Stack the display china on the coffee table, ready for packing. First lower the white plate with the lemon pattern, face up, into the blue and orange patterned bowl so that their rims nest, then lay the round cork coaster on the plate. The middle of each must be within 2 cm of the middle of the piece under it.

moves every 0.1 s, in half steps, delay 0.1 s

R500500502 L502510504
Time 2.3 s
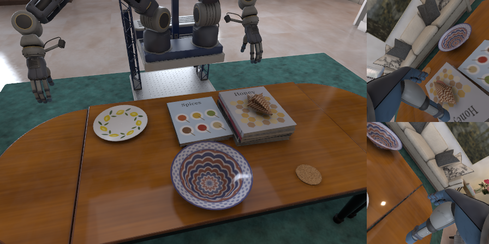C543 R387616420500600500526500403081t513490603i518589604m503590605r489590602e427539499 L571610477500600500474500596080t513510603i518411604m503411605r489410602e540510556

Rt500499500i500502500
Rt500493497i500508496m500505498r500502499
Rt499487493i500516491m500512493r500508496
Rt500482488i500517489m500514491r500512493
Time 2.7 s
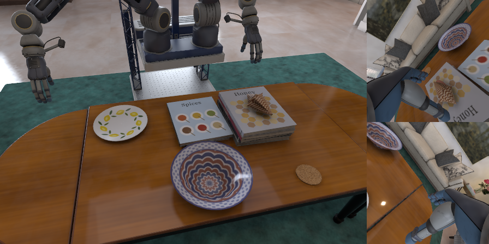C543 R387616420500600500526500403081t513486602i518592603m503592604r489591602e427539499 L570610477500600501474499596080t513510603i518411604m503411605r489410602e540510556

Rt499486489i500515489m500513490r500518487
Rt501491492i500511491m500511492r500513490
Ri500507493m500507494r500509493
Ri500506494
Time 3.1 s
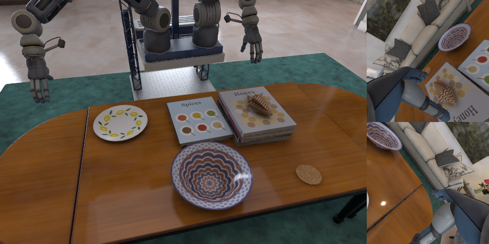C543 R387616420500600500526500403081t512470591i517607594m503608593r489609590e427539499 L570610477500600501474499596080t513510603i518411604m503411605r489410602e540510556

Rt500499499i500505495
Ri500504495
Ri501503496
Ri501503496 Li499500500m500508500r500503501
Ri501502496 Li497500500m500529494r500520500
Li496500500m501546476r501549484
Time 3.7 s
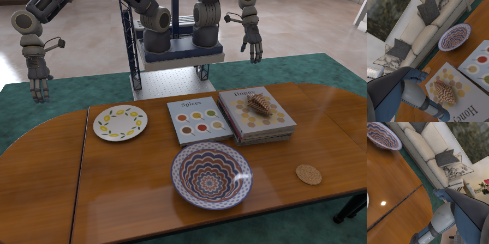C543 R387616420500600500526500403081t513468589i518610592m503610591r489611588e427539499 L570610477500600501474499596080t513510603i518411604m503412605r489410602e540510556

Ri500501497 Li496500500m502542464r502551462
Ri500499500 Lm503523467r502533458
Lm502507483r501510471
Lm500502494
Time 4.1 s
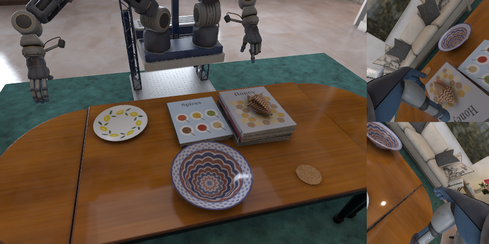C543 R387616420500600500526500403081t513468589i518612589m503610591r489611588e427539499 L570610477500600501474499596061t513510603i513412604m505462572r491466570e540510556

Lm500501495r500500495
R500502502t500504504i500490507m500492507r500491507 Lt500493501i500506500r500499496
R501506506500504498500t500512509i500487509m500488509r500487509 Lt500489498i500512494
R501510510502510496500i500487509m500488509r500487509 Lt500488494i500512492
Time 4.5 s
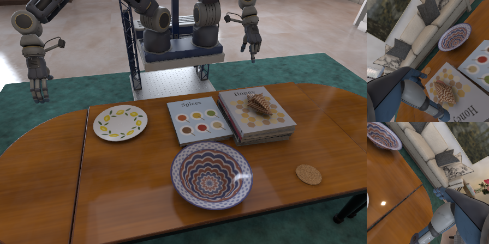C543 R387616420500600500526500403081t513469590i518608591m503609592r489609590e427539499 L570610477500600501474499596058t513509604i513414605m505464563r491466557e540510556

R503514514506516496500t500509506i500489508m500488508r500487508 Lt500488488i500510488
R504520518507522493500i500490506m500488506r500488506 Lt500489495i500503500
R504526522507528489500t500503502i500487505m500488504r500488504 Lt500500498i500500499
R504530526509532489500t500504503i500486503m500488502r500488501 Lt500498498i500501499
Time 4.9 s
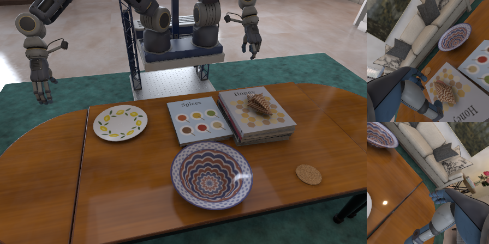C543 R387619423504600504515503401081t513481599i518593602m503593603r489592601e428538499 L571610477500600501474499596034t513493596i513429596m505464562r491466555e540510556

R504532528509534489500t500506504m500489501r500488500 Lt500491497i501512495m500500498r500500499
R504532528509534487500t500508503i500487500m500487500r500489500 Lt501479495i502521493m500500497r500500498
R504534526509534487500t500515503i500488500m500488500r500488500 Lt500502497i500498497m500500501r500501500
R502534528511534489500i500488500m500488500r500488500 Lt500506497i500494498m500500502
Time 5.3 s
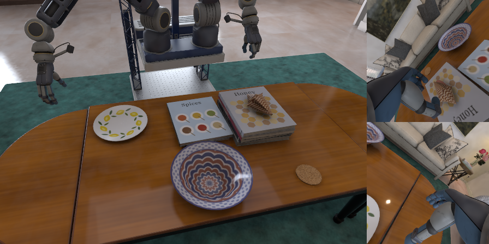C543 R388625428515599508491509401078t513488602i518578605m503578605r489577602e430537499 L570610477500600501474499596020t513484594i514439593m505464561r491466554e540510556

R502532528511534489500t500516501i500488500m500488500r500488500 Lt499511499i498488501
R504532528509532489500t500514500i500495500m500490500r500495500 Li499495500
R504534528509532489500t500512500i500495500m500495500r500495500
R504532528509534487500t500512500i500497500m500497500
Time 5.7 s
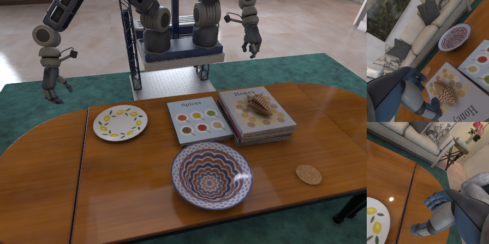C543 R389632434525596510467518407046t513505604i518563605m503564605r489564602e432537497 L571610477500600501474499596030t513490591i513431592m505464563r491467555e540510556

R504532528509534487500t500505500i500495500m500498500
R502532528509534489500t500501500i500499500m500499500
R502534528511534489500t500503500i500498500m500499500
R504534528511532489500t501516497i500492498m500496499
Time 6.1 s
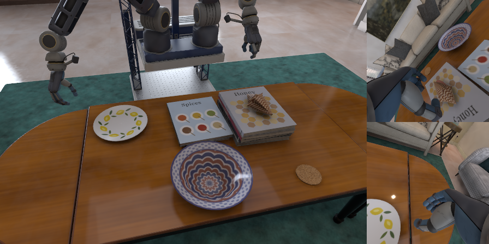C543 R390639440536593509447528420033t513514604i518560605m503561605r489561602e434538495 L571610477500600501474499596031t512491591i513430592m505464563r491467555e540510556

R505534530509532489500t500502500i499500500m500500499
R505532530509534487500t500500501i500503500m500501500
R505532530509534487500t499495501
R504532528509532489500
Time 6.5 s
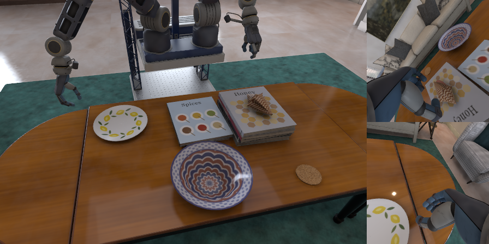C543 R392646446546588505432539438027t513520604i517558605m503560605r489561602e435540492 L570610477500600501474499596031t512491591i513430592m505464563r491467555e540510556

R504534528509532489500
R504534528511534489500
R503532530511534487500
R505534530509532487500
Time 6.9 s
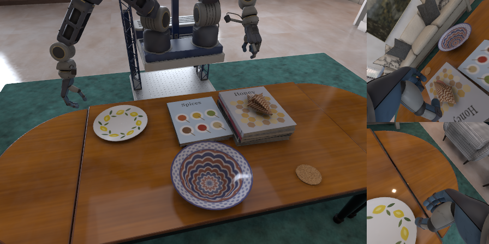C543 R393653451554584499423549460030t512518604i518561605m503560605r489561602e435544489 L571610477500600501474499596031t512491591i513430592m505464563r491467555e540510556

R505534530509534489500e511512485
R505534530509534489500
R505532530509532489500
R505532530509532489500
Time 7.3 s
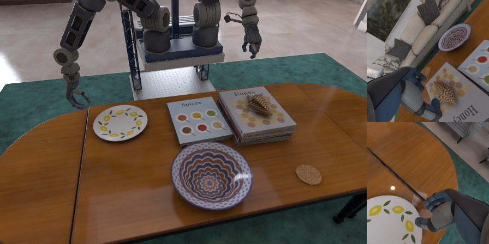C543 R394659457561579490421559483030t512518604i518561605m503560605r489561602e436548485 L571610477500600501474499596031t512491591i513430592m505464563r491467555e540510556

R506532528511534487500
R507534530511534487500
R505534530509532489500
R505532530509532489500
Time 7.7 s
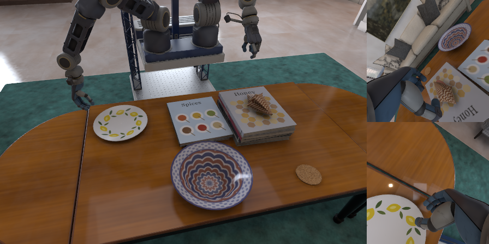C543 R395666463564574480425566508030t512518604i518561605m503560605r489561602e434553482 L570610477500600501474499596031t512491591i513430592m505464563r491467555e540510556

R504528526507528489500
R504522520505522492500
R503516514506516496500
R503510510504510498500
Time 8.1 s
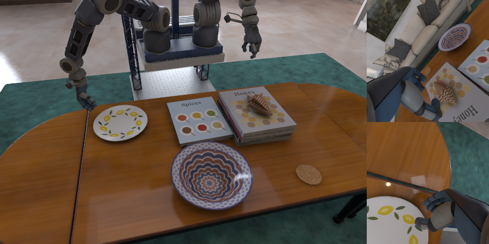C543 R396672468564571471434570526030t512518604i518561605m503560605r489561602e432557480 L570610477500600501474499596031t512491591i513430592m505464563r491467555e540510556

R501506506
hold
R500502500500500500500
R500500500
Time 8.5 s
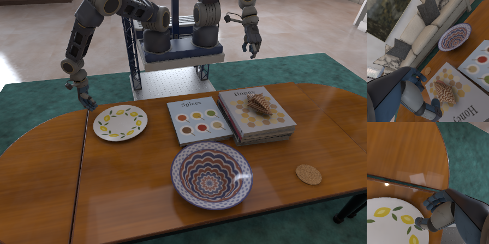C543 R396673469564571469436571531030t512518604i518561605m503560605r489561602e432558480 L570610477500600501474499596031t512491591i513430592m505464563r491467555e540510556

hold
hold
R500508498
R502516496
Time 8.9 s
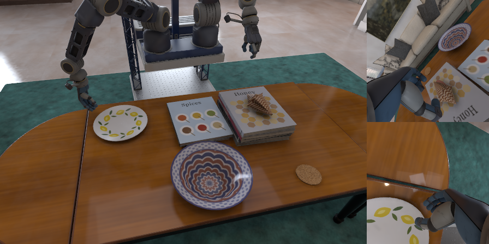C543 R396673469564571469436571531030t512518604i518561605m503560605r489561602e432558480 L570610477500600501474499596031t512491591i513430592m505464563r491467555e540510556

R503526494
R507534491
R509536489
R511532489
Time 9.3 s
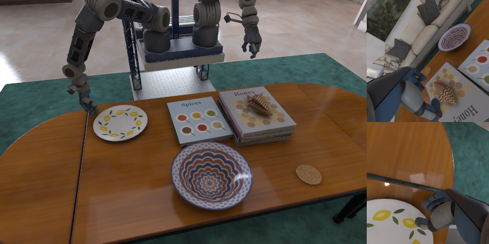C543 R398679467564571469436571531030t512518604i518561605m503560605r489561602e431562478 L570610477500600501474499596031t512491591i513430592m505464563r491467555e540510556

R513524493
R518518494
R520510494
R525508492m500503501
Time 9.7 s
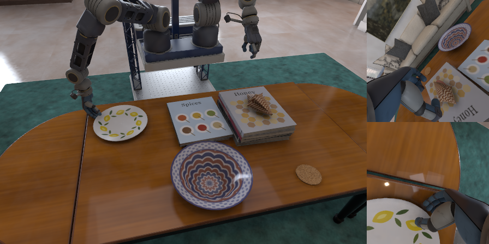C543 R400683465563571469436570531029t512518604i518561605m503557604r489561602e431565477 L570610477500600501474499596031t512491591i513430592m505464563r491467555e540510556

R525508490m500505501
R523508492m500506502e520490494
R520506494e518490496
R516506497m500507502
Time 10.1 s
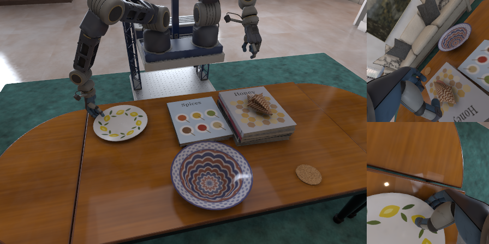C543 R404683463563572470436570531028t512518604i518561605m504557604r489561602e434564475 L571610477500600501474499596031t512491591i513430592m505464563r491467555e540510556

Rm500507502
R508508499m500508502
hold
Rm499508502
Ri500494500m500494500r500494500
Ri500493501m499493501r500491500
Ri500493501r500492500
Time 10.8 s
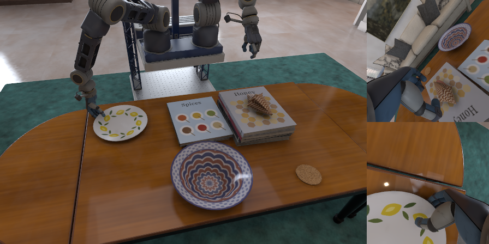C543 R405683463563572470435570531028t512518604i518559605m503557605r489560602e435564475 L571610477500600501474499596031t512491591i513430592m505464563r491467555e540510556

Ri500494500m500496501r500495500
Rm500497500r500495499
Rm500496500r500494499
Rm500496500r501494498
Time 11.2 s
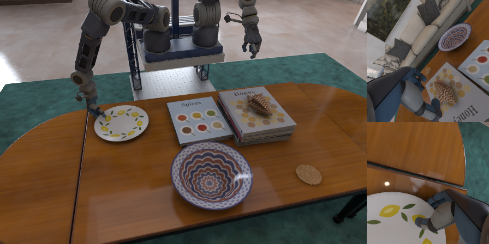C543 R405684463563571469436570531021t512518604i518551606m503551606r489553603e435565475 L571610477500600501474499596031t512491591i513430592m505464563r491467555e540510556

Ri500499500m500495500r501494498
Rm500495500r501496498
Rr500499499
Rr500502499
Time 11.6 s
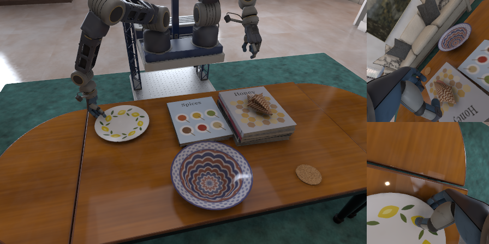C543 R406684463564571469436571531018t512518604i518550606m503546607r490548601e435565475 L571610477500600501474499596031t512491591i513430592m505464563r491467555e540510556

Rr500505500
Rr499506501
Rt500507500i500494500m501496498r500497501
Rr500497501
R500498502498500496500t500507500i500493500r500495500
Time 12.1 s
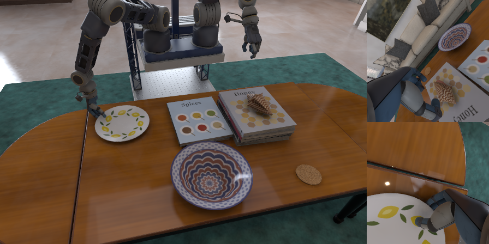C543 R406684463564571469436571531017t512519604i518549606m503547607r489553602e435565475 L571610477500600501474499596031t512491591i513430592m505464563r491467555e540510556

R500496502495500492500t500506500i500499499r500495500
R498496502493500487500t500505500r500495500
R498496502490500481500t501513496i499490496m500494497r500490500
R496494502488500475500t503525489i498482493m501489494r500495498
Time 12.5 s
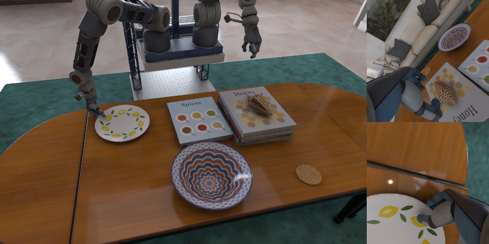C543 R406683463567566467440575529007t512526605i518546606m503545607r489547603e431565477 L570610477500600501474499596031t512491591i513430592m505464563r491467555e540510556

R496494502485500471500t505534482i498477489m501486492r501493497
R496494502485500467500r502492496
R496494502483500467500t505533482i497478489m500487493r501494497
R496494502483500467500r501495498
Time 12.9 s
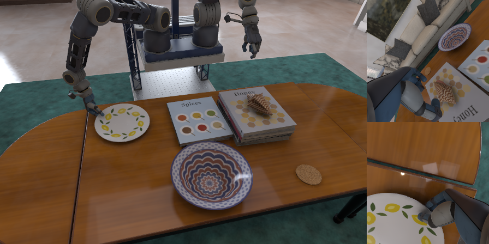C543 R406681463579547462458588520001t513529604i517542605m504542605r489543602e421568481 L571610477500600501474499596031t512491591i513430592m505464563r491467555e540510556

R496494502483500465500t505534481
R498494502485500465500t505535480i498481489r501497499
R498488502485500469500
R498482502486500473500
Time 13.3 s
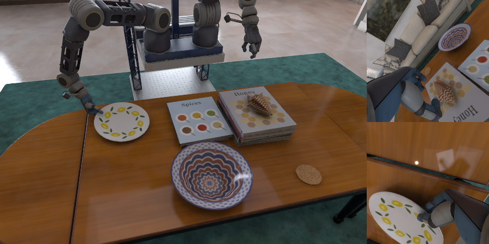C543 R405679463588521457481598509000t513528604i518539605m503541605r490540601e410575487 L570610477500600501474499596031t512491591i513430592m505464563r491467555e540510556

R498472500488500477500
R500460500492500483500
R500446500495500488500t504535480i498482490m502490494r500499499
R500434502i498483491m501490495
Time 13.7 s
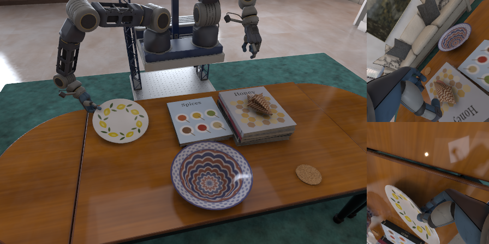C543 R405672463590503457497600501001t513527605i517539604m503541605r490539601e405577492 L570610477500600501474499596031t512491591i513430592m505464563r491467555e540510556

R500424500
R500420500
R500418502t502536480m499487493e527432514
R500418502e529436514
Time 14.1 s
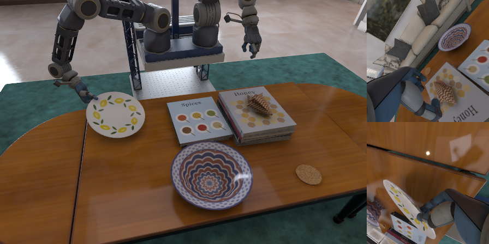C543 R405657463590502456498600501002t514527604i518540605m507543606r490538600e408564494 L570610477500600501474499596031t512491591i513430592m505464563r491467555e540510556

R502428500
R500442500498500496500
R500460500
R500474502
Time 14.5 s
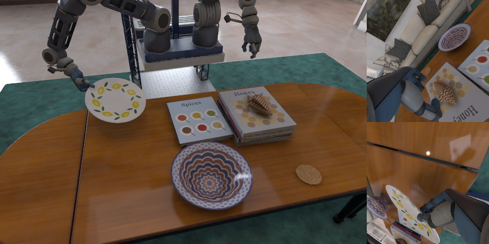C543 R405641463590502456498600501002t513527604i518540605m504543605r490538600e414553496 L570610477500600501474499596031t512491591i513430592m505464563r491467555e540510556

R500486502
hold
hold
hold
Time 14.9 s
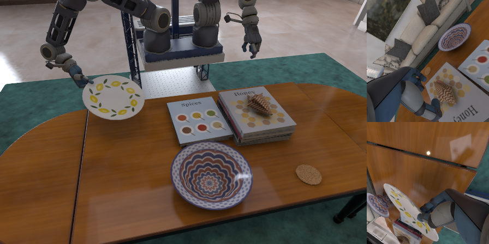C543 R405638463590502456498600501002t513527604i518540605m504543605r490538600e415551497 L571610477500600501474499596031t512491591i513430592m505464563r491467555e540510556

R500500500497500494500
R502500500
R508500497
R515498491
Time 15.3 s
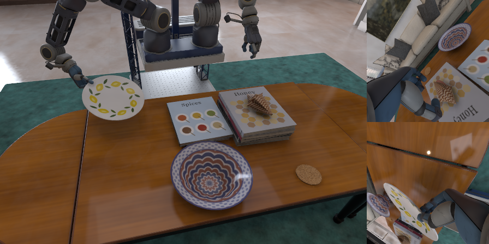C543 R405638463590501456499600501002t512527604i518540605m504543605r490538600e415551497 L570610477500600501474499596031t512491591i513430592m505464563r491467555e540510556

R525498482498502496500
R534500477
R545500468498504496500
R555498461498504496500
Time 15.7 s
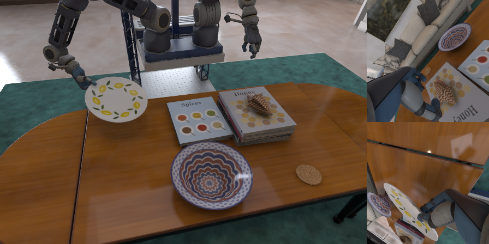C543 R410638459590501456500600500002t512527604i518540605m504543605r490538600e418550496 L570610477500600501474499596031t512491591i513430592m505464563r491467555e540510556

R564498454498504496500
R570498450498504496500
R572498450498506496500i498483491m501488494
R574498448
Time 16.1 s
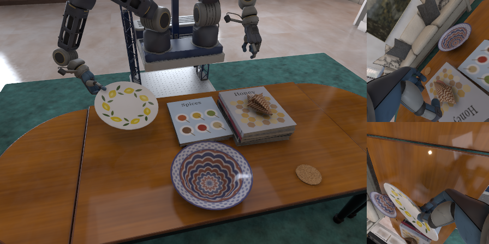C543 R424638450588500453500600500002t513527604i518540605m504543605r490538600e425547493 L570610477500600501474499596031t512491591i513430592m505464563r491467555e540510556

R576498447498506498500
R576498445498506498500
R576498445500506496500
R578500445500504496500
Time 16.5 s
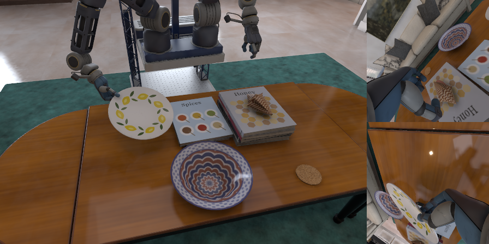C543 R440637438586501449499600500002t512527604i517541605m502542605r490538600e434544489 L571610477500600501474499596031t512491591i513430592m505464563r491467555e540510556

R578500445498506498500
R578498445498506498500
R578498445498506496500
R577498443498506496500
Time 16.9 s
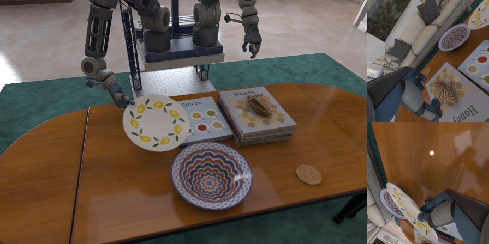C543 R456638425584501446499600501002t512527604i517541605m502543605r490538600e443543485 L571610477500600501474499596031t512491591i513430592m505464563r491467555e540510556

R578498445
R578498445498504498500e553496489
R578500445498506498500e553498489
R577500443498506496500e545502490
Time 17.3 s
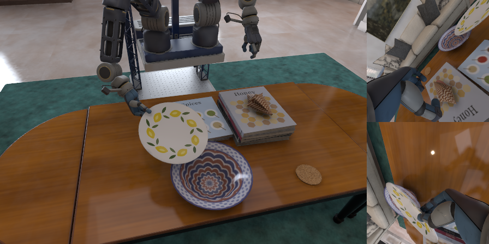C543 R473637413582501443499600501002t512527604i517541605m502543605r490538600e453544481 L571610477500600501474499596031t512491591i513430592m505464563r491467555e540510556

R575498443498506496500e539504491
R578498445498506496500e540504493
R574502450498506498500e537508491
R566508452498504498500
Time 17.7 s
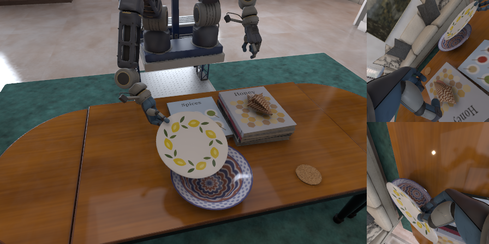C543 R490637400580501439499600501002t512527604i517541605m502543605r490538600e463547478 L571610477500600501474499596031t512491591i513430592m505464563r491467555e540510556

R557514459498504496500
R547520466
R536526475t503536480
R527530482498502498500
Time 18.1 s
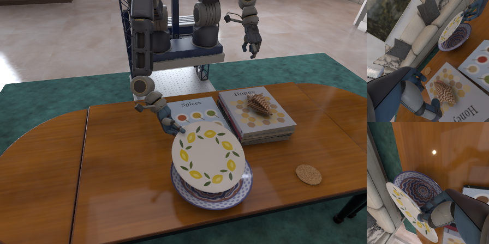C543 R503641391578502437499600501002t512527604i517541605m502543605r490538600e470553473 L571610477500600501474499596031t512491591i513430592m505464563r491467555e540510556

R517530489
R509528493
R504520498
R502514500
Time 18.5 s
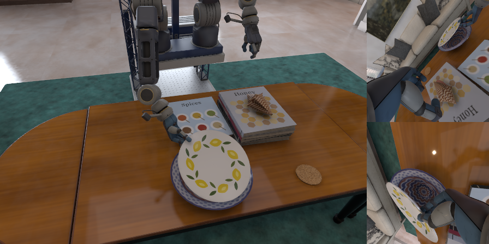C543 R507647388577502437499600502002t512527604i517541605m502543605r490538600e472559470 L571610477500600501474499596031t512491591i513430592m505464563r491467555e540510556

R500508500
R500506500
hold
hold
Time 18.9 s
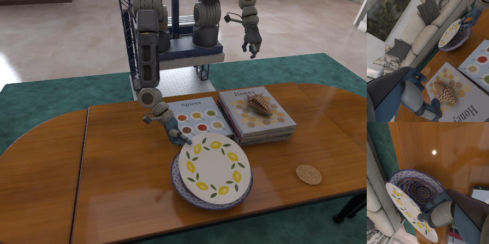C543 R507650388577502437499600502002t512527604i517541605m502543605r490538600e472561469 L571610477500600501474499596031t512491591i513430592m505464563r491467555e540510556

Rt502536479
hold
R500498502500500500500t501529486i499487494m502491496
R494490504t500510497i500495498m501497499
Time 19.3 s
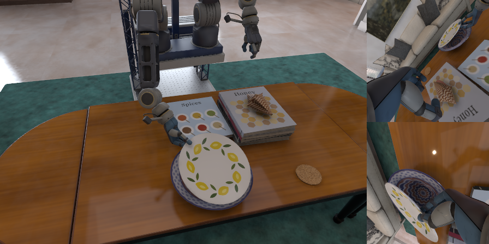C543 R507650388577502437499600502002t512528604i517541605m502543606r490538600e472561469 L571610477500600501474499596031t512491591i513430592m505464563r491467555e540510556

R491482509500500500500t500499500i500501500m500501500r500501500
R489476511500500502500t500497500i500504501m499503500r500503500
R493474509502500504500t500496499i500507501m499505499r500504500
R500482502504500506500t501486499i500519499m499521500r500521501
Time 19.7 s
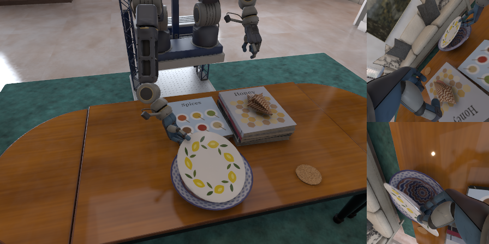C543 R506646389577505437496600503008t512525604i517545606m502546606r490540600e472557471 L571610477500600501474499596031t512491591i513430592m505464563r491467555e540510556

R510490495505500508500t501476500i500534496m499528498r498534501
R513496493507500507500t501471500i500541495m501533499r499544499
R513498491507500507500t500469496i499550483m502537494r501549489
R511502491507500507500t500471490i499540479m502540482r502550472
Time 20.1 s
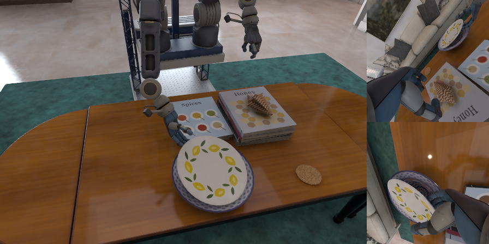C543 R507644388577512437491599508071t513498605i518584603m501581605r489580601e475555473 L571610477500600501474499596031t512491591i513430592m505464563r491467555e540510556

R511508493509500509500t500475485i500521486m503530480r501525486
R508514495509500511500i501504497m503518483r500507495
R510516495509500513500i501496503m503508488r499496505
R510516495511500515500i500494505m500499501r499497503
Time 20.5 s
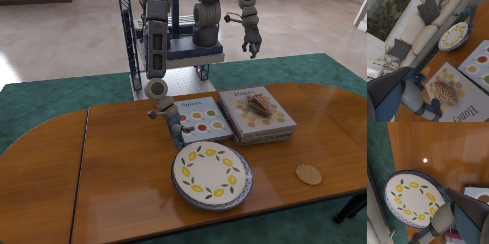C543 R509646387576522438483598514081t513470591i518615586m505618584r490614585e480556472 L571610477500600501474499596031t512491591i513430592m505464563r491467555e540510556

R511514493513500517500i500494505m498496505r499498502
R511516491516500521500m498495506
R513514491518500523500i500495504m498494506
R515514491520500524500i500495504m499494506
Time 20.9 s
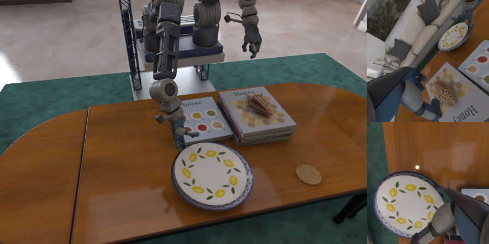C543 R511650385571539442469592525081t513469589i518611589m504614588r489611588e490560472 L571610477500600501474499596031t512491591i513430592m505464563r491467555e540510556

R515514489522500526500
R515512489522500526500
R513510491520502526500m500500499
R510508495518500527500m500502498
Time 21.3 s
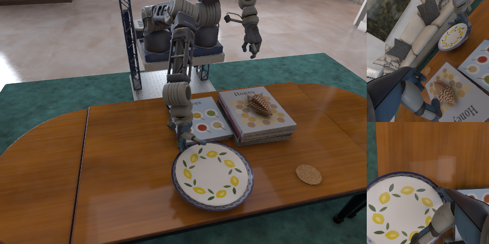C543 R513653383562561451453579539081t513469589i518610590m503609593r489611588e501570472 L571610477500600501474499596031t512491591i513430592m505464563r491467555e540510556

R504504500518500525500i500497502
R495500506518500523500
R489494513513500517500
R481486518509500509500i500499500
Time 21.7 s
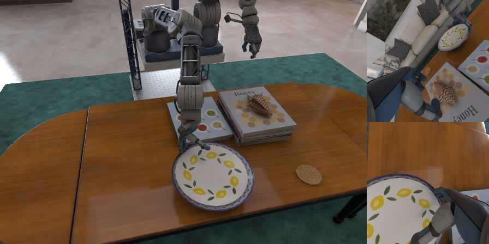C543 R513654384549577460440563549081t513469589i518607592m503611591r489611588e504581470 L571610477500600501474499596031t512491591i513430592m505464563r491467555e540510556

R478482522504500504500i500502498
R480482520i500503498
R487486513
R493494507
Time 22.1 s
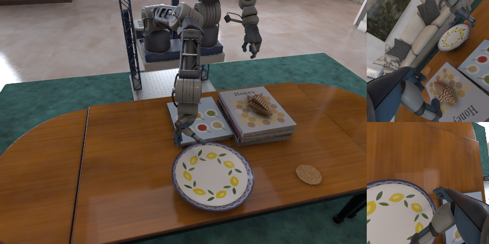C543 R509650388547580462438560551081t513469589i518609590m503611591r489611588e505576471 L571610477500600501474499596031t512491591i513430592m505464563r491467555e540510556

hold
hold
Li504505504m499504502r501503503
Li505506504m499500505r500499507
Li504506504m499497509r499498508
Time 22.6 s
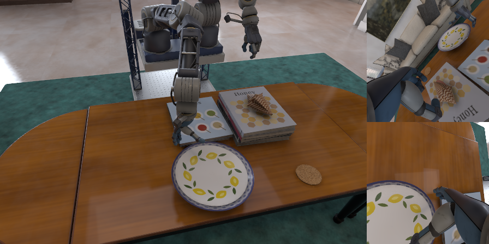C543 R509650388547580462438560551081t513469589i518610590m503611591r489611588e505575472 L571610477500600501474499596029t512491591i515432594m505466564r492468557e540510556

Li503488501m500496509r499498509
Li502487501m500495509r499497509
Li502486501m500494509r499496509
Li502486499m500493509r500495509
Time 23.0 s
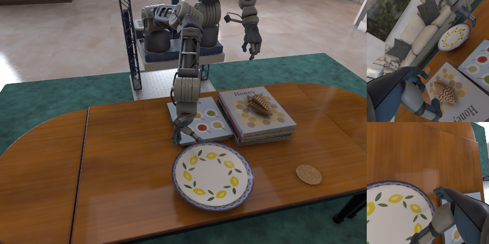C543 R509650388547580462438560551081t513469589i518610590m503611591r489611588e505575472 L571610477500600501474499596036t512491591i519424597m505461575r490465568e540510556

Li501486498m500493508r500494508
Li501486497m500492508r500493508
Li501486495m500491507r500492508
Li501487495m500490507r500492507
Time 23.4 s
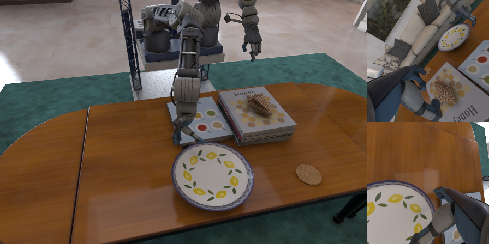C543 R509650388547580462438560551081t513469589i518610590m503611591r489611588e505575472 L571610477500600501474499596049t512491591i520407595m504452586r490458579e540510556

Li501490496m500489506r500491507
Li500493498m500489505r499490506
Li500495498m500488504r499489505
R498496502 L504512498i500495498m500487504r499489505
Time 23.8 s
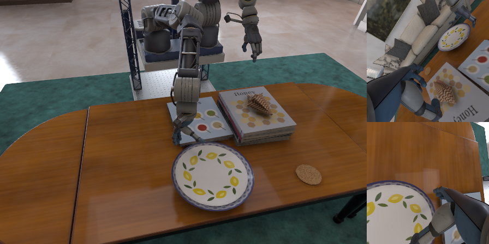C543 R509650388547580462438560551081t513469589i518610590m503611591r489611588e505575472 L571610477500600501474499596062t512491591i521394590m504438594r490446588e540510556

R496490504 L509516489498498502500i501495498m499487503r500488504
R491480507 L516520477498496504500i501496498m499487502r500488503
R483474511 L521526462496492504500i500496498m500486501r499487502
R469468517 L527532445497490506500i500496498m500486500r499487501
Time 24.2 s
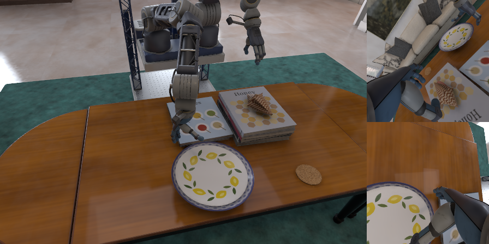C543 R507647389547580462438560550081t513469589i518610590m503611591r489611588e505573473 L573612473498600500471499596073t512491591i522389588m504422598r489432593e542511552

R456466524 L534538429497488508500i500496498m500486499r499487500
R442468529 L539540418495486510500i500496498m500489499r499486499
R429472536 L543542414495484510500i501496497m500492500r499488499
R419478541 L542542410495484510500i501496496m500494500r499491499
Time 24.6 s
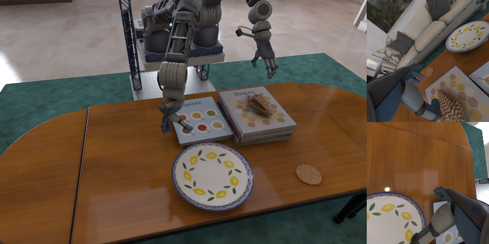C543 R497640394547580462438560550081t513469589i518610590m503611591r489611588e503563476 L580618456491600497462499593080t512491591i522383585m504406597r488415593e549516537

R411486544 L540540408495484510500m500495500r500493500
R411490542 L540538410495484510500m500495500r500495500
R415490539 L540538410495484508500m500495500r500495500
R427492536 L542538410495484508500m500495500r500495500
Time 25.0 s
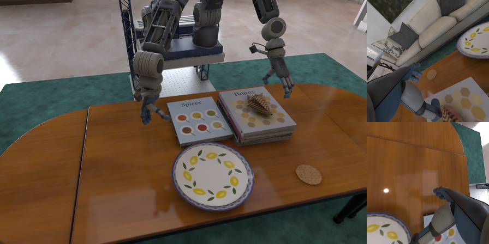C543 R478637403547580462438561550081t513469589i518610590m503611591r489611588e497552479 L589626436484598493451498587080t512491591i523380581m504399597r488406593e554528518

R438494531 L543538410495484510500m500495500r500495500e491572422
R454496522 L541538410495482510500m500495500r500495500e492578424
R467496515 L539538410493482511500m500495499r499495499e498584432
R483498510 L537546419493484511500m500495499r499495499
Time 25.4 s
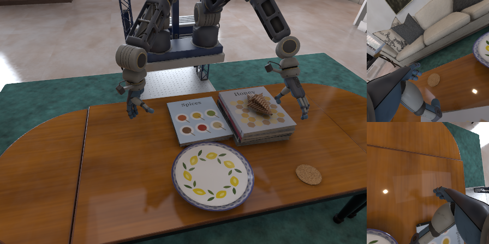C543 R466635409547580462438561550081t513469589i518610590m503611591r489611588e491547481 L598634416477597488441496581080t512491591i523380581m504392597r487399593e554544500

R492500505 L534556429495484510500m500495499r499495499
L529568441495484510500m500495499r500495499
L522580454495484510500m500495498r500495498
L519588466495482510500m500495497r500495498
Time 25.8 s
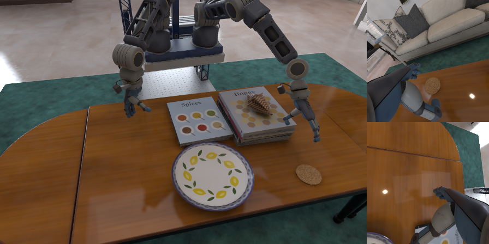C543 R464635409547580462438560551081t513469589i518610590m503611591r489611588e490546481 L605648401471594482432493573080t512491591i523380581m504385596r486392591e558565488

L512594475495484510500m500495497r500495498
L511590483495486508500m500496498r500496498
L509576487495488506500m500496498r499495497
L505556490496492504500m500496498r499495497
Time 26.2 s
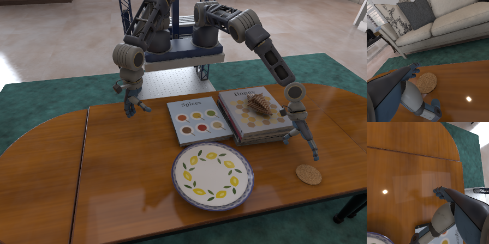C543 R465635409547580462438560551081t513469589i518610590m503611591r489611588e490546481 L607667395467591476425490566080t512491591i523380581m504379593r486386589e562585484

L503538494498494504500m500497498r499496497
L502522498r500497497
hold
hold
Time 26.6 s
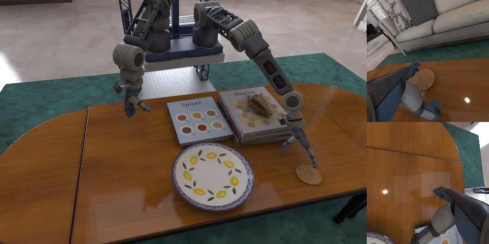C543 R465635409547580462438560551081t513469589i518610590m503611591r489611588e490546481 L608674394465590474423489563080t512491591i523380581m504376590r485381585e564594483

hold
L500514498
L502528496
L502544496
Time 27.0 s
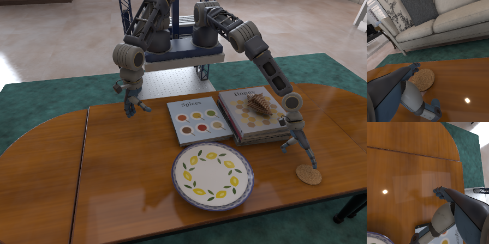C543 R465635409547580462438560551081t513469589i518610590m503611591r489611588e490546481 L608676393465590474423489563080t512491591i523380581m504376590r486380584e564595483

L501550494
L500546496
L498532498
L490520499
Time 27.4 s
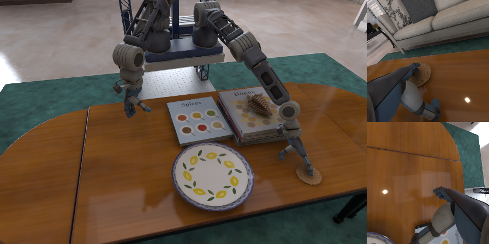C543 R465635409547580462438560551081t513469589i518610590m503611591r489611588e490546481 L608685392465590474423489563080t512491591i523380581m504376590r486380583e566606484

L478514500
L462512499m499501501r498503503
L454510500m499503503r498506507
L450508502m498506506r497506507e469464489
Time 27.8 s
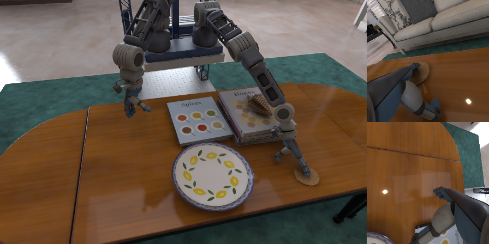C543 R465635409547580462438560551081t513469589i518610590m503611591r489611588e490546481 L603686392467590473423491563080t512491592i523380581m504373587r486377580e564606483

L448508502m498508508r497507508e467466489
L448508502m499510509r497510510e467470491
Re508494503 L448508502m499511510r498512511
L448512502m500510508r499510509
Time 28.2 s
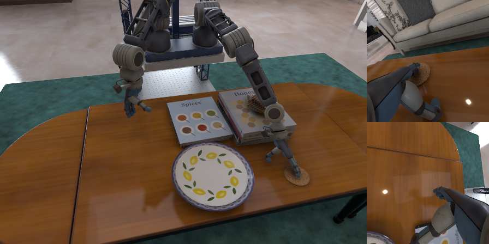C543 R465635409547580462438560550081t513469589i518610590m503611591r489611588e490546481 L594686391468590472423492563080t512491592i523380581m503376591r485380584e557600481

L446512503m501508506
L446514505m501503502r500507506
L444514505m501500499r500505504
L446512507m500497496r500504503
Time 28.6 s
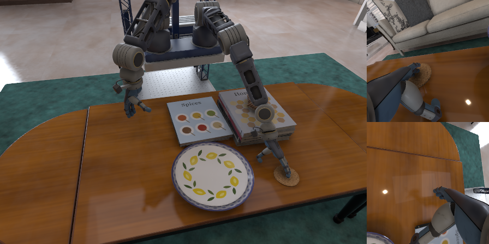C543 R464635409547580462438560551081t513469589i518610590m503611591r489611588e491547481 L585686391468591472422492563080t512491591i523380581m504378592r486381585e552596480

L446512505m499496495r499503502
L446510505m498496496r498503503
L450506504m498498499r497505506
L458498504m498503504r497505506
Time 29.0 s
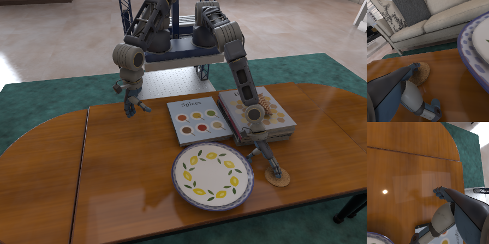C543 R464635409547580462438560551081t513469589i518610590m503611591r489611588e491547481 L575686391468590472423491563080t512491591i523380581m504373587r486378581e547594479

L470488503m499504506r497506507
L490478501500504500500m500503503r499508509
L512472497497506494500m501501500r501507507
L533478491495512484500m501497497r502501501
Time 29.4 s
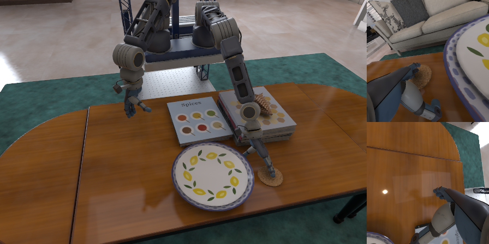C543 R465635409547580462438560551081t513469589i518610590m503611591r489611588e491547481 L571683390468591473424492564080t512491592i523380581m502376592r483384588e543590479

L545486486494518476500m501495494r502496495
L545492486494516478500r501494494
L531496489495512484500m500497496
L518498496497506490500m500496496r500498498
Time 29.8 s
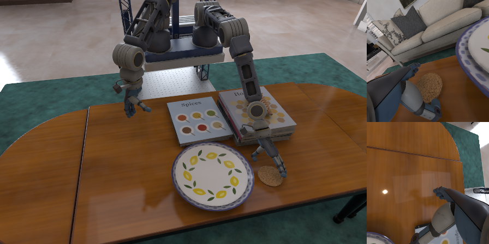C543 R464635409547580462438560551081t513469589i518610590m503611591r489611588e491547481 L579680387478594472431505572080t512491591i523380581m503374590r485381585e552590480

hold
hold
L500502502m500501501
Lm500502502
L500506502
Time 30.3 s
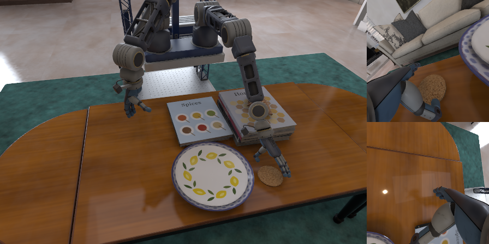C543 R465635409547580462438560551081t513469589i518610590m503611591r489611588e491547481 L581680387480594472432508573080t512491591i523380581m503371586r485380584e555590481

L500512500m500502501
L500520500m500502502
L500530500m500502502
L504532498
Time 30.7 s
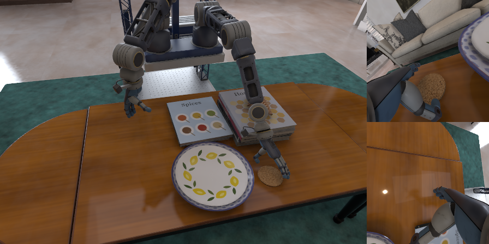C543 R465635409547580462438560551081t513469589i518610590m503611591r489611588e491547481 L581682387480594472432507573080t512491591i523380581m503374589r485380584e555593481

L504530496
L505522494
L507516491
L507510491
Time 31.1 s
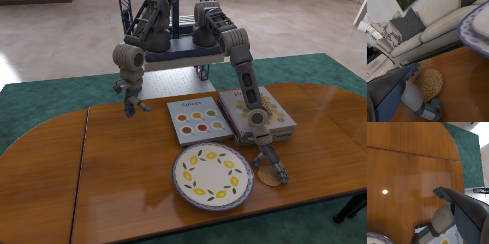C543 R464635409547580462438560551081t513469589i518610590m503611591r489611588e491547481 L582688386480594472432507573080t512491591i523380581m503375590r485380584e554600480

L507508491
L506510496
L504512498
hold
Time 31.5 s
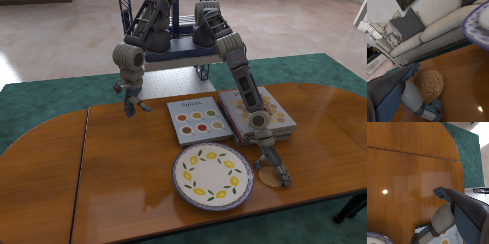C543 R465635409547580462438560551081t513469589i518610590m503611591r489611588e491547481 L584689384480594472432507573080t513492591i523380581m503375590r485380584e551605480

hold
hold
Lm500508507
Lm500510508
Lm500510508
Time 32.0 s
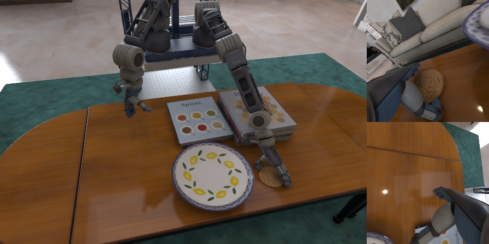C543 R464635409547580462438560551081t513469589i518610590m503611591r489611588e491547481 L584689384480594472432507573080t514492591i523380581m503377592r485380584e550606480

Lm500511507
Lm500511506
Lm499511506
Lm499511506
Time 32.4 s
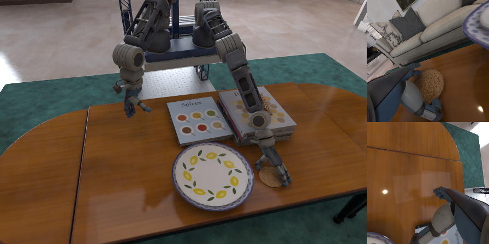C543 R464635409547580462438560551081t513469589i518610590m503611591r489611588e491547481 L584689383480594472432507573080t514493591i523380581m504387600r485380584e550606480

Lm498511506
hold
Lt499498500
hold
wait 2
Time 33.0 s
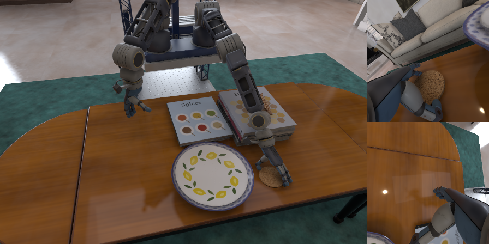C543 R464635409547580462438560551081t513469589i518610590m503611591r489611588e491547481 L584688383481594471432509573080t513493591i523380581m503390601r485380584e551606480

L496512504
L496510504
L498508504
L498506504
L498502504
L498496504
L498488504
L498478504
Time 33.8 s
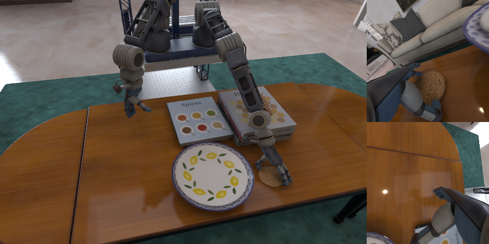C543 R465635409547580462438560551081t513469589i518610590m503611591r489611588e491547481 L584688383481594472432508573080t513493591i523380581m502392603r485380584e551605480

L500468502
L500470500m500507503
L498478502m500508503e492468497
L500488502t499497500e490478499
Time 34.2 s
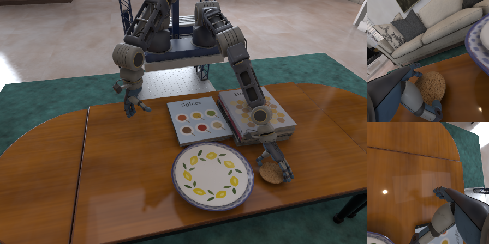C543 R465635409547580462438560551081t513469589i518610590m503611591r489611588e491547481 L584682383480594472432508573080t513494592i523380581m501393603r485380584e550599480

Le496484500
hold
hold
hold
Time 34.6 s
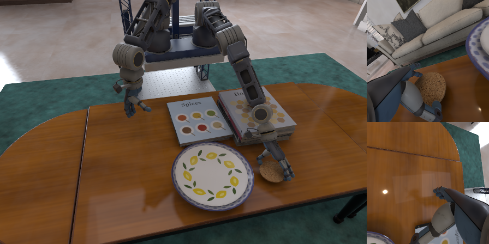C543 R465635409547580462438560550081t513469589i518610590m503611591r489611588e491547481 L584681384480594472432507573080t512495592i523380581m501394603r485380584e550597480

hold
L496490500500504500500
L492478501500506500500
L486460499498510500500
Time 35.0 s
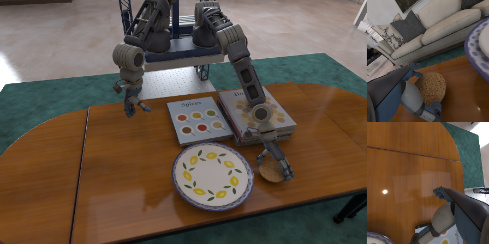C543 R465635409547580462438560551081t513469589i518610590m503611591r489611588e491547481 L583679383480594472433507574080t512495592i523380581m501394603r485380584e550597480

L478446498498514500500e501436508
L470430497500518500500e493428509
L460424497500522500500e489426511
L449428496498524500500
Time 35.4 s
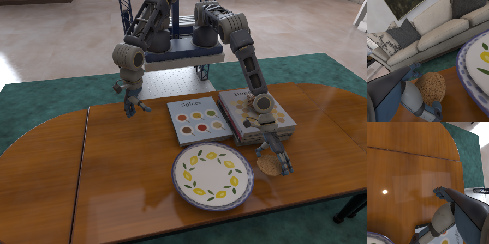C543 R464635409547580462438560551081t513469589i518610590m503611591r489611588e491547481 L578666382477594474442508581080t512495592i523380581m501395603r485380584e551586481

L437444493498526500500
L423460491500526500500
L411476490500524500500
L403490488498524500500
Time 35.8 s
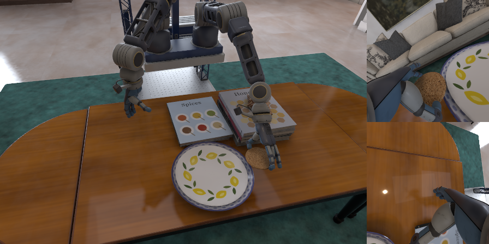C543 R465635409547580462438560551081t513469589i518610590m503611591r489611588e491547481 L563655381473594479458509591080t512495592i523380581m501394603r485380584e549576483

L399498489498526498500
L399506489498526500500
L403512488498524500500
L417524489500522500500
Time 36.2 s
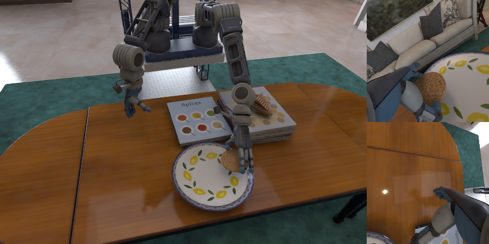C543 R465635409547580462438560551081t513469589i518610590m503611591r489611588e491547481 L541655378469594483476510597080t512495592i523380581m501395603r485380584e542576482

L429532490500522500500
L449538494498518500500
L468538497498512500500
L484532499500508500500
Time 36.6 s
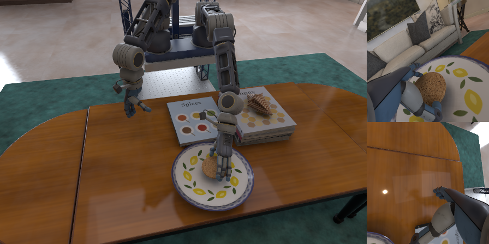C543 R465635409547580462438560551081t513469589i518610590m503611591r489611588e491547481 L527662376467594487490510599080t512495592i523380581m501395603r485380584e538585480

L490524501
L498514500
L500508500498500500500
hold
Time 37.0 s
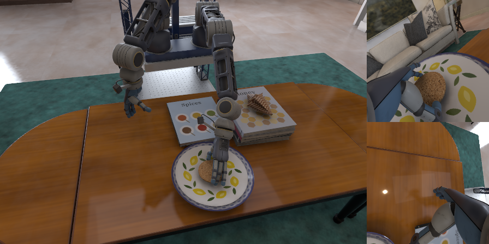C543 R464635409547580462438560551081t513469589i518610590m503611591r489611588e491547481 L526666376467594488493510599080t512495592i523380581m501394603r485380584e538590479

hold
L500504502t500500501m500493496
Lt500501500m500489493
Lt500501500m500489493
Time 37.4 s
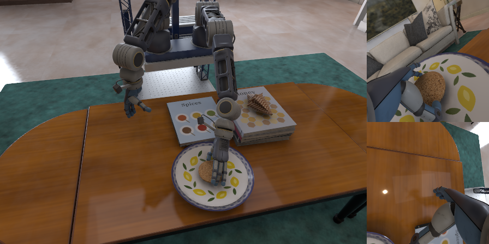C543 R464635409547580462438560551081t513469589i518610590m503611591r489611588e491547481 L526666376467594488493511599080t512495592i523380581m501391601r485380584e538590479

Lt500500499m500490493
hold
hold
Lm500498499
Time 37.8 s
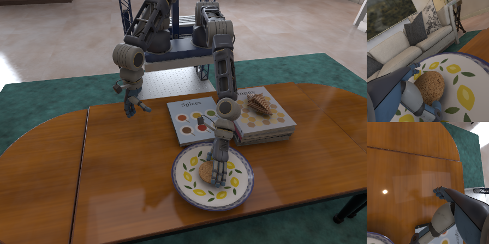C543 R465635409547580462438560551081t513469589i518610590m503611591r489611588e491547481 L526667376467594488493511599080t512495591i523380581m501379593r485380584e538590479

Lm500498499
Lm500498499
Lm500499499
hold
Lm501497497
Lm502495494
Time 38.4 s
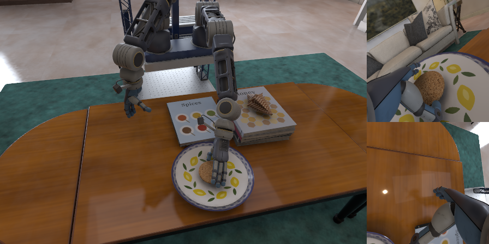C543 R465635409547580462438560551081t513469589i518610590m503611591r489611588e491547481 L526667376467594488493511599080t512495591i523380581m501378593r485380584e538590479

L500498504
L501494506m502496496
L499482508m501496495e490464505
L499470512e490452505
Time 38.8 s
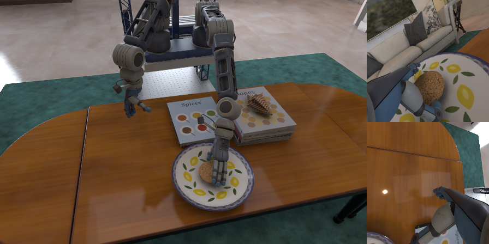C543 R465635409547580462438560551081t513469589i518610590m503611591r489611588e491547481 L526666376467594488493511599080t512495591i523380581m503375590r485380584e538589479

L500458520e499432514
L500446528e508416521
L501434540e515402529
L502430552e519396537
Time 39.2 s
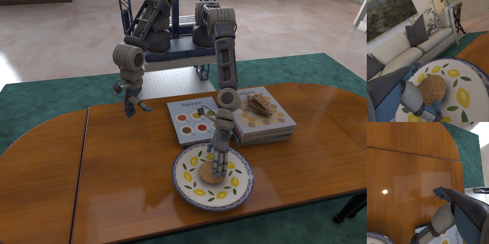C543 R465635409547580462438560551081t513469589i518610590m503611591r489611588e491547481 L526657380467594487493511599080t512495591i523380581m503373589r485380584e539577481

L503432562e526394546
L504436566e529400552
L505444562e524416550
L505456554e516432545
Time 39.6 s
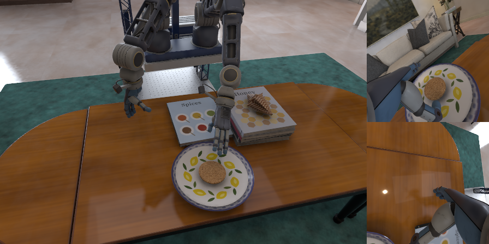C543 R464635409547580462438560551081t513469589i518610590m503611591r489611588e491547481 L526642392467594487493511599080t512495591i523380581m503373589r485380584e546557490

L501470540e507450534
L500482528e498464524
Le491478515
L501502508
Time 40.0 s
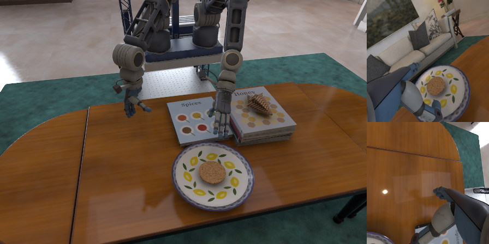C543 R464635409547580462438560551081t513469589i518610590m503611591r489611588e491547481 L527634400467594487493511599080t512495591i523380581m503373589r485380584e551548496

hold
hold
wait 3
L499506506
hold
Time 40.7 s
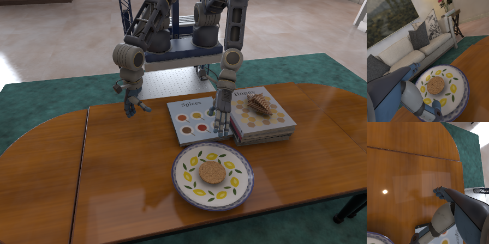C543 R465635409547580462438560551081t513469589i518610590m503611591r489611588e491547481 L527634401467594488493511599080t512495591i523380581m503373589r485380584e551547497

L501504506
hold
hold
hold
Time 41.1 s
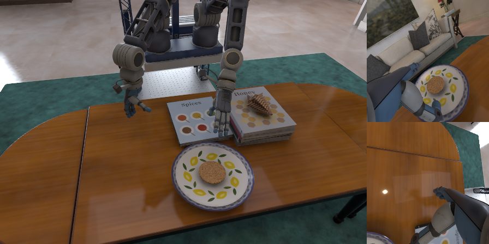C543 R464635409547580462438560551081t513469589i518610590m503611591r489611588e491547481 L527634401467594488493511599080t512495591i523380581m503373589r485380584e552547497

hold
hold
hold
hold
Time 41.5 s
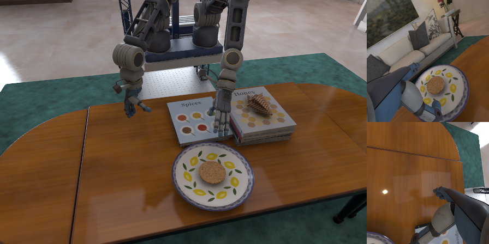C543 R464635409547580462438560551081t513469589i518610590m503611591r489611588e491547481 L527634401467594488493511599080t512495591i523380581m503373589r485380584e552547497

done
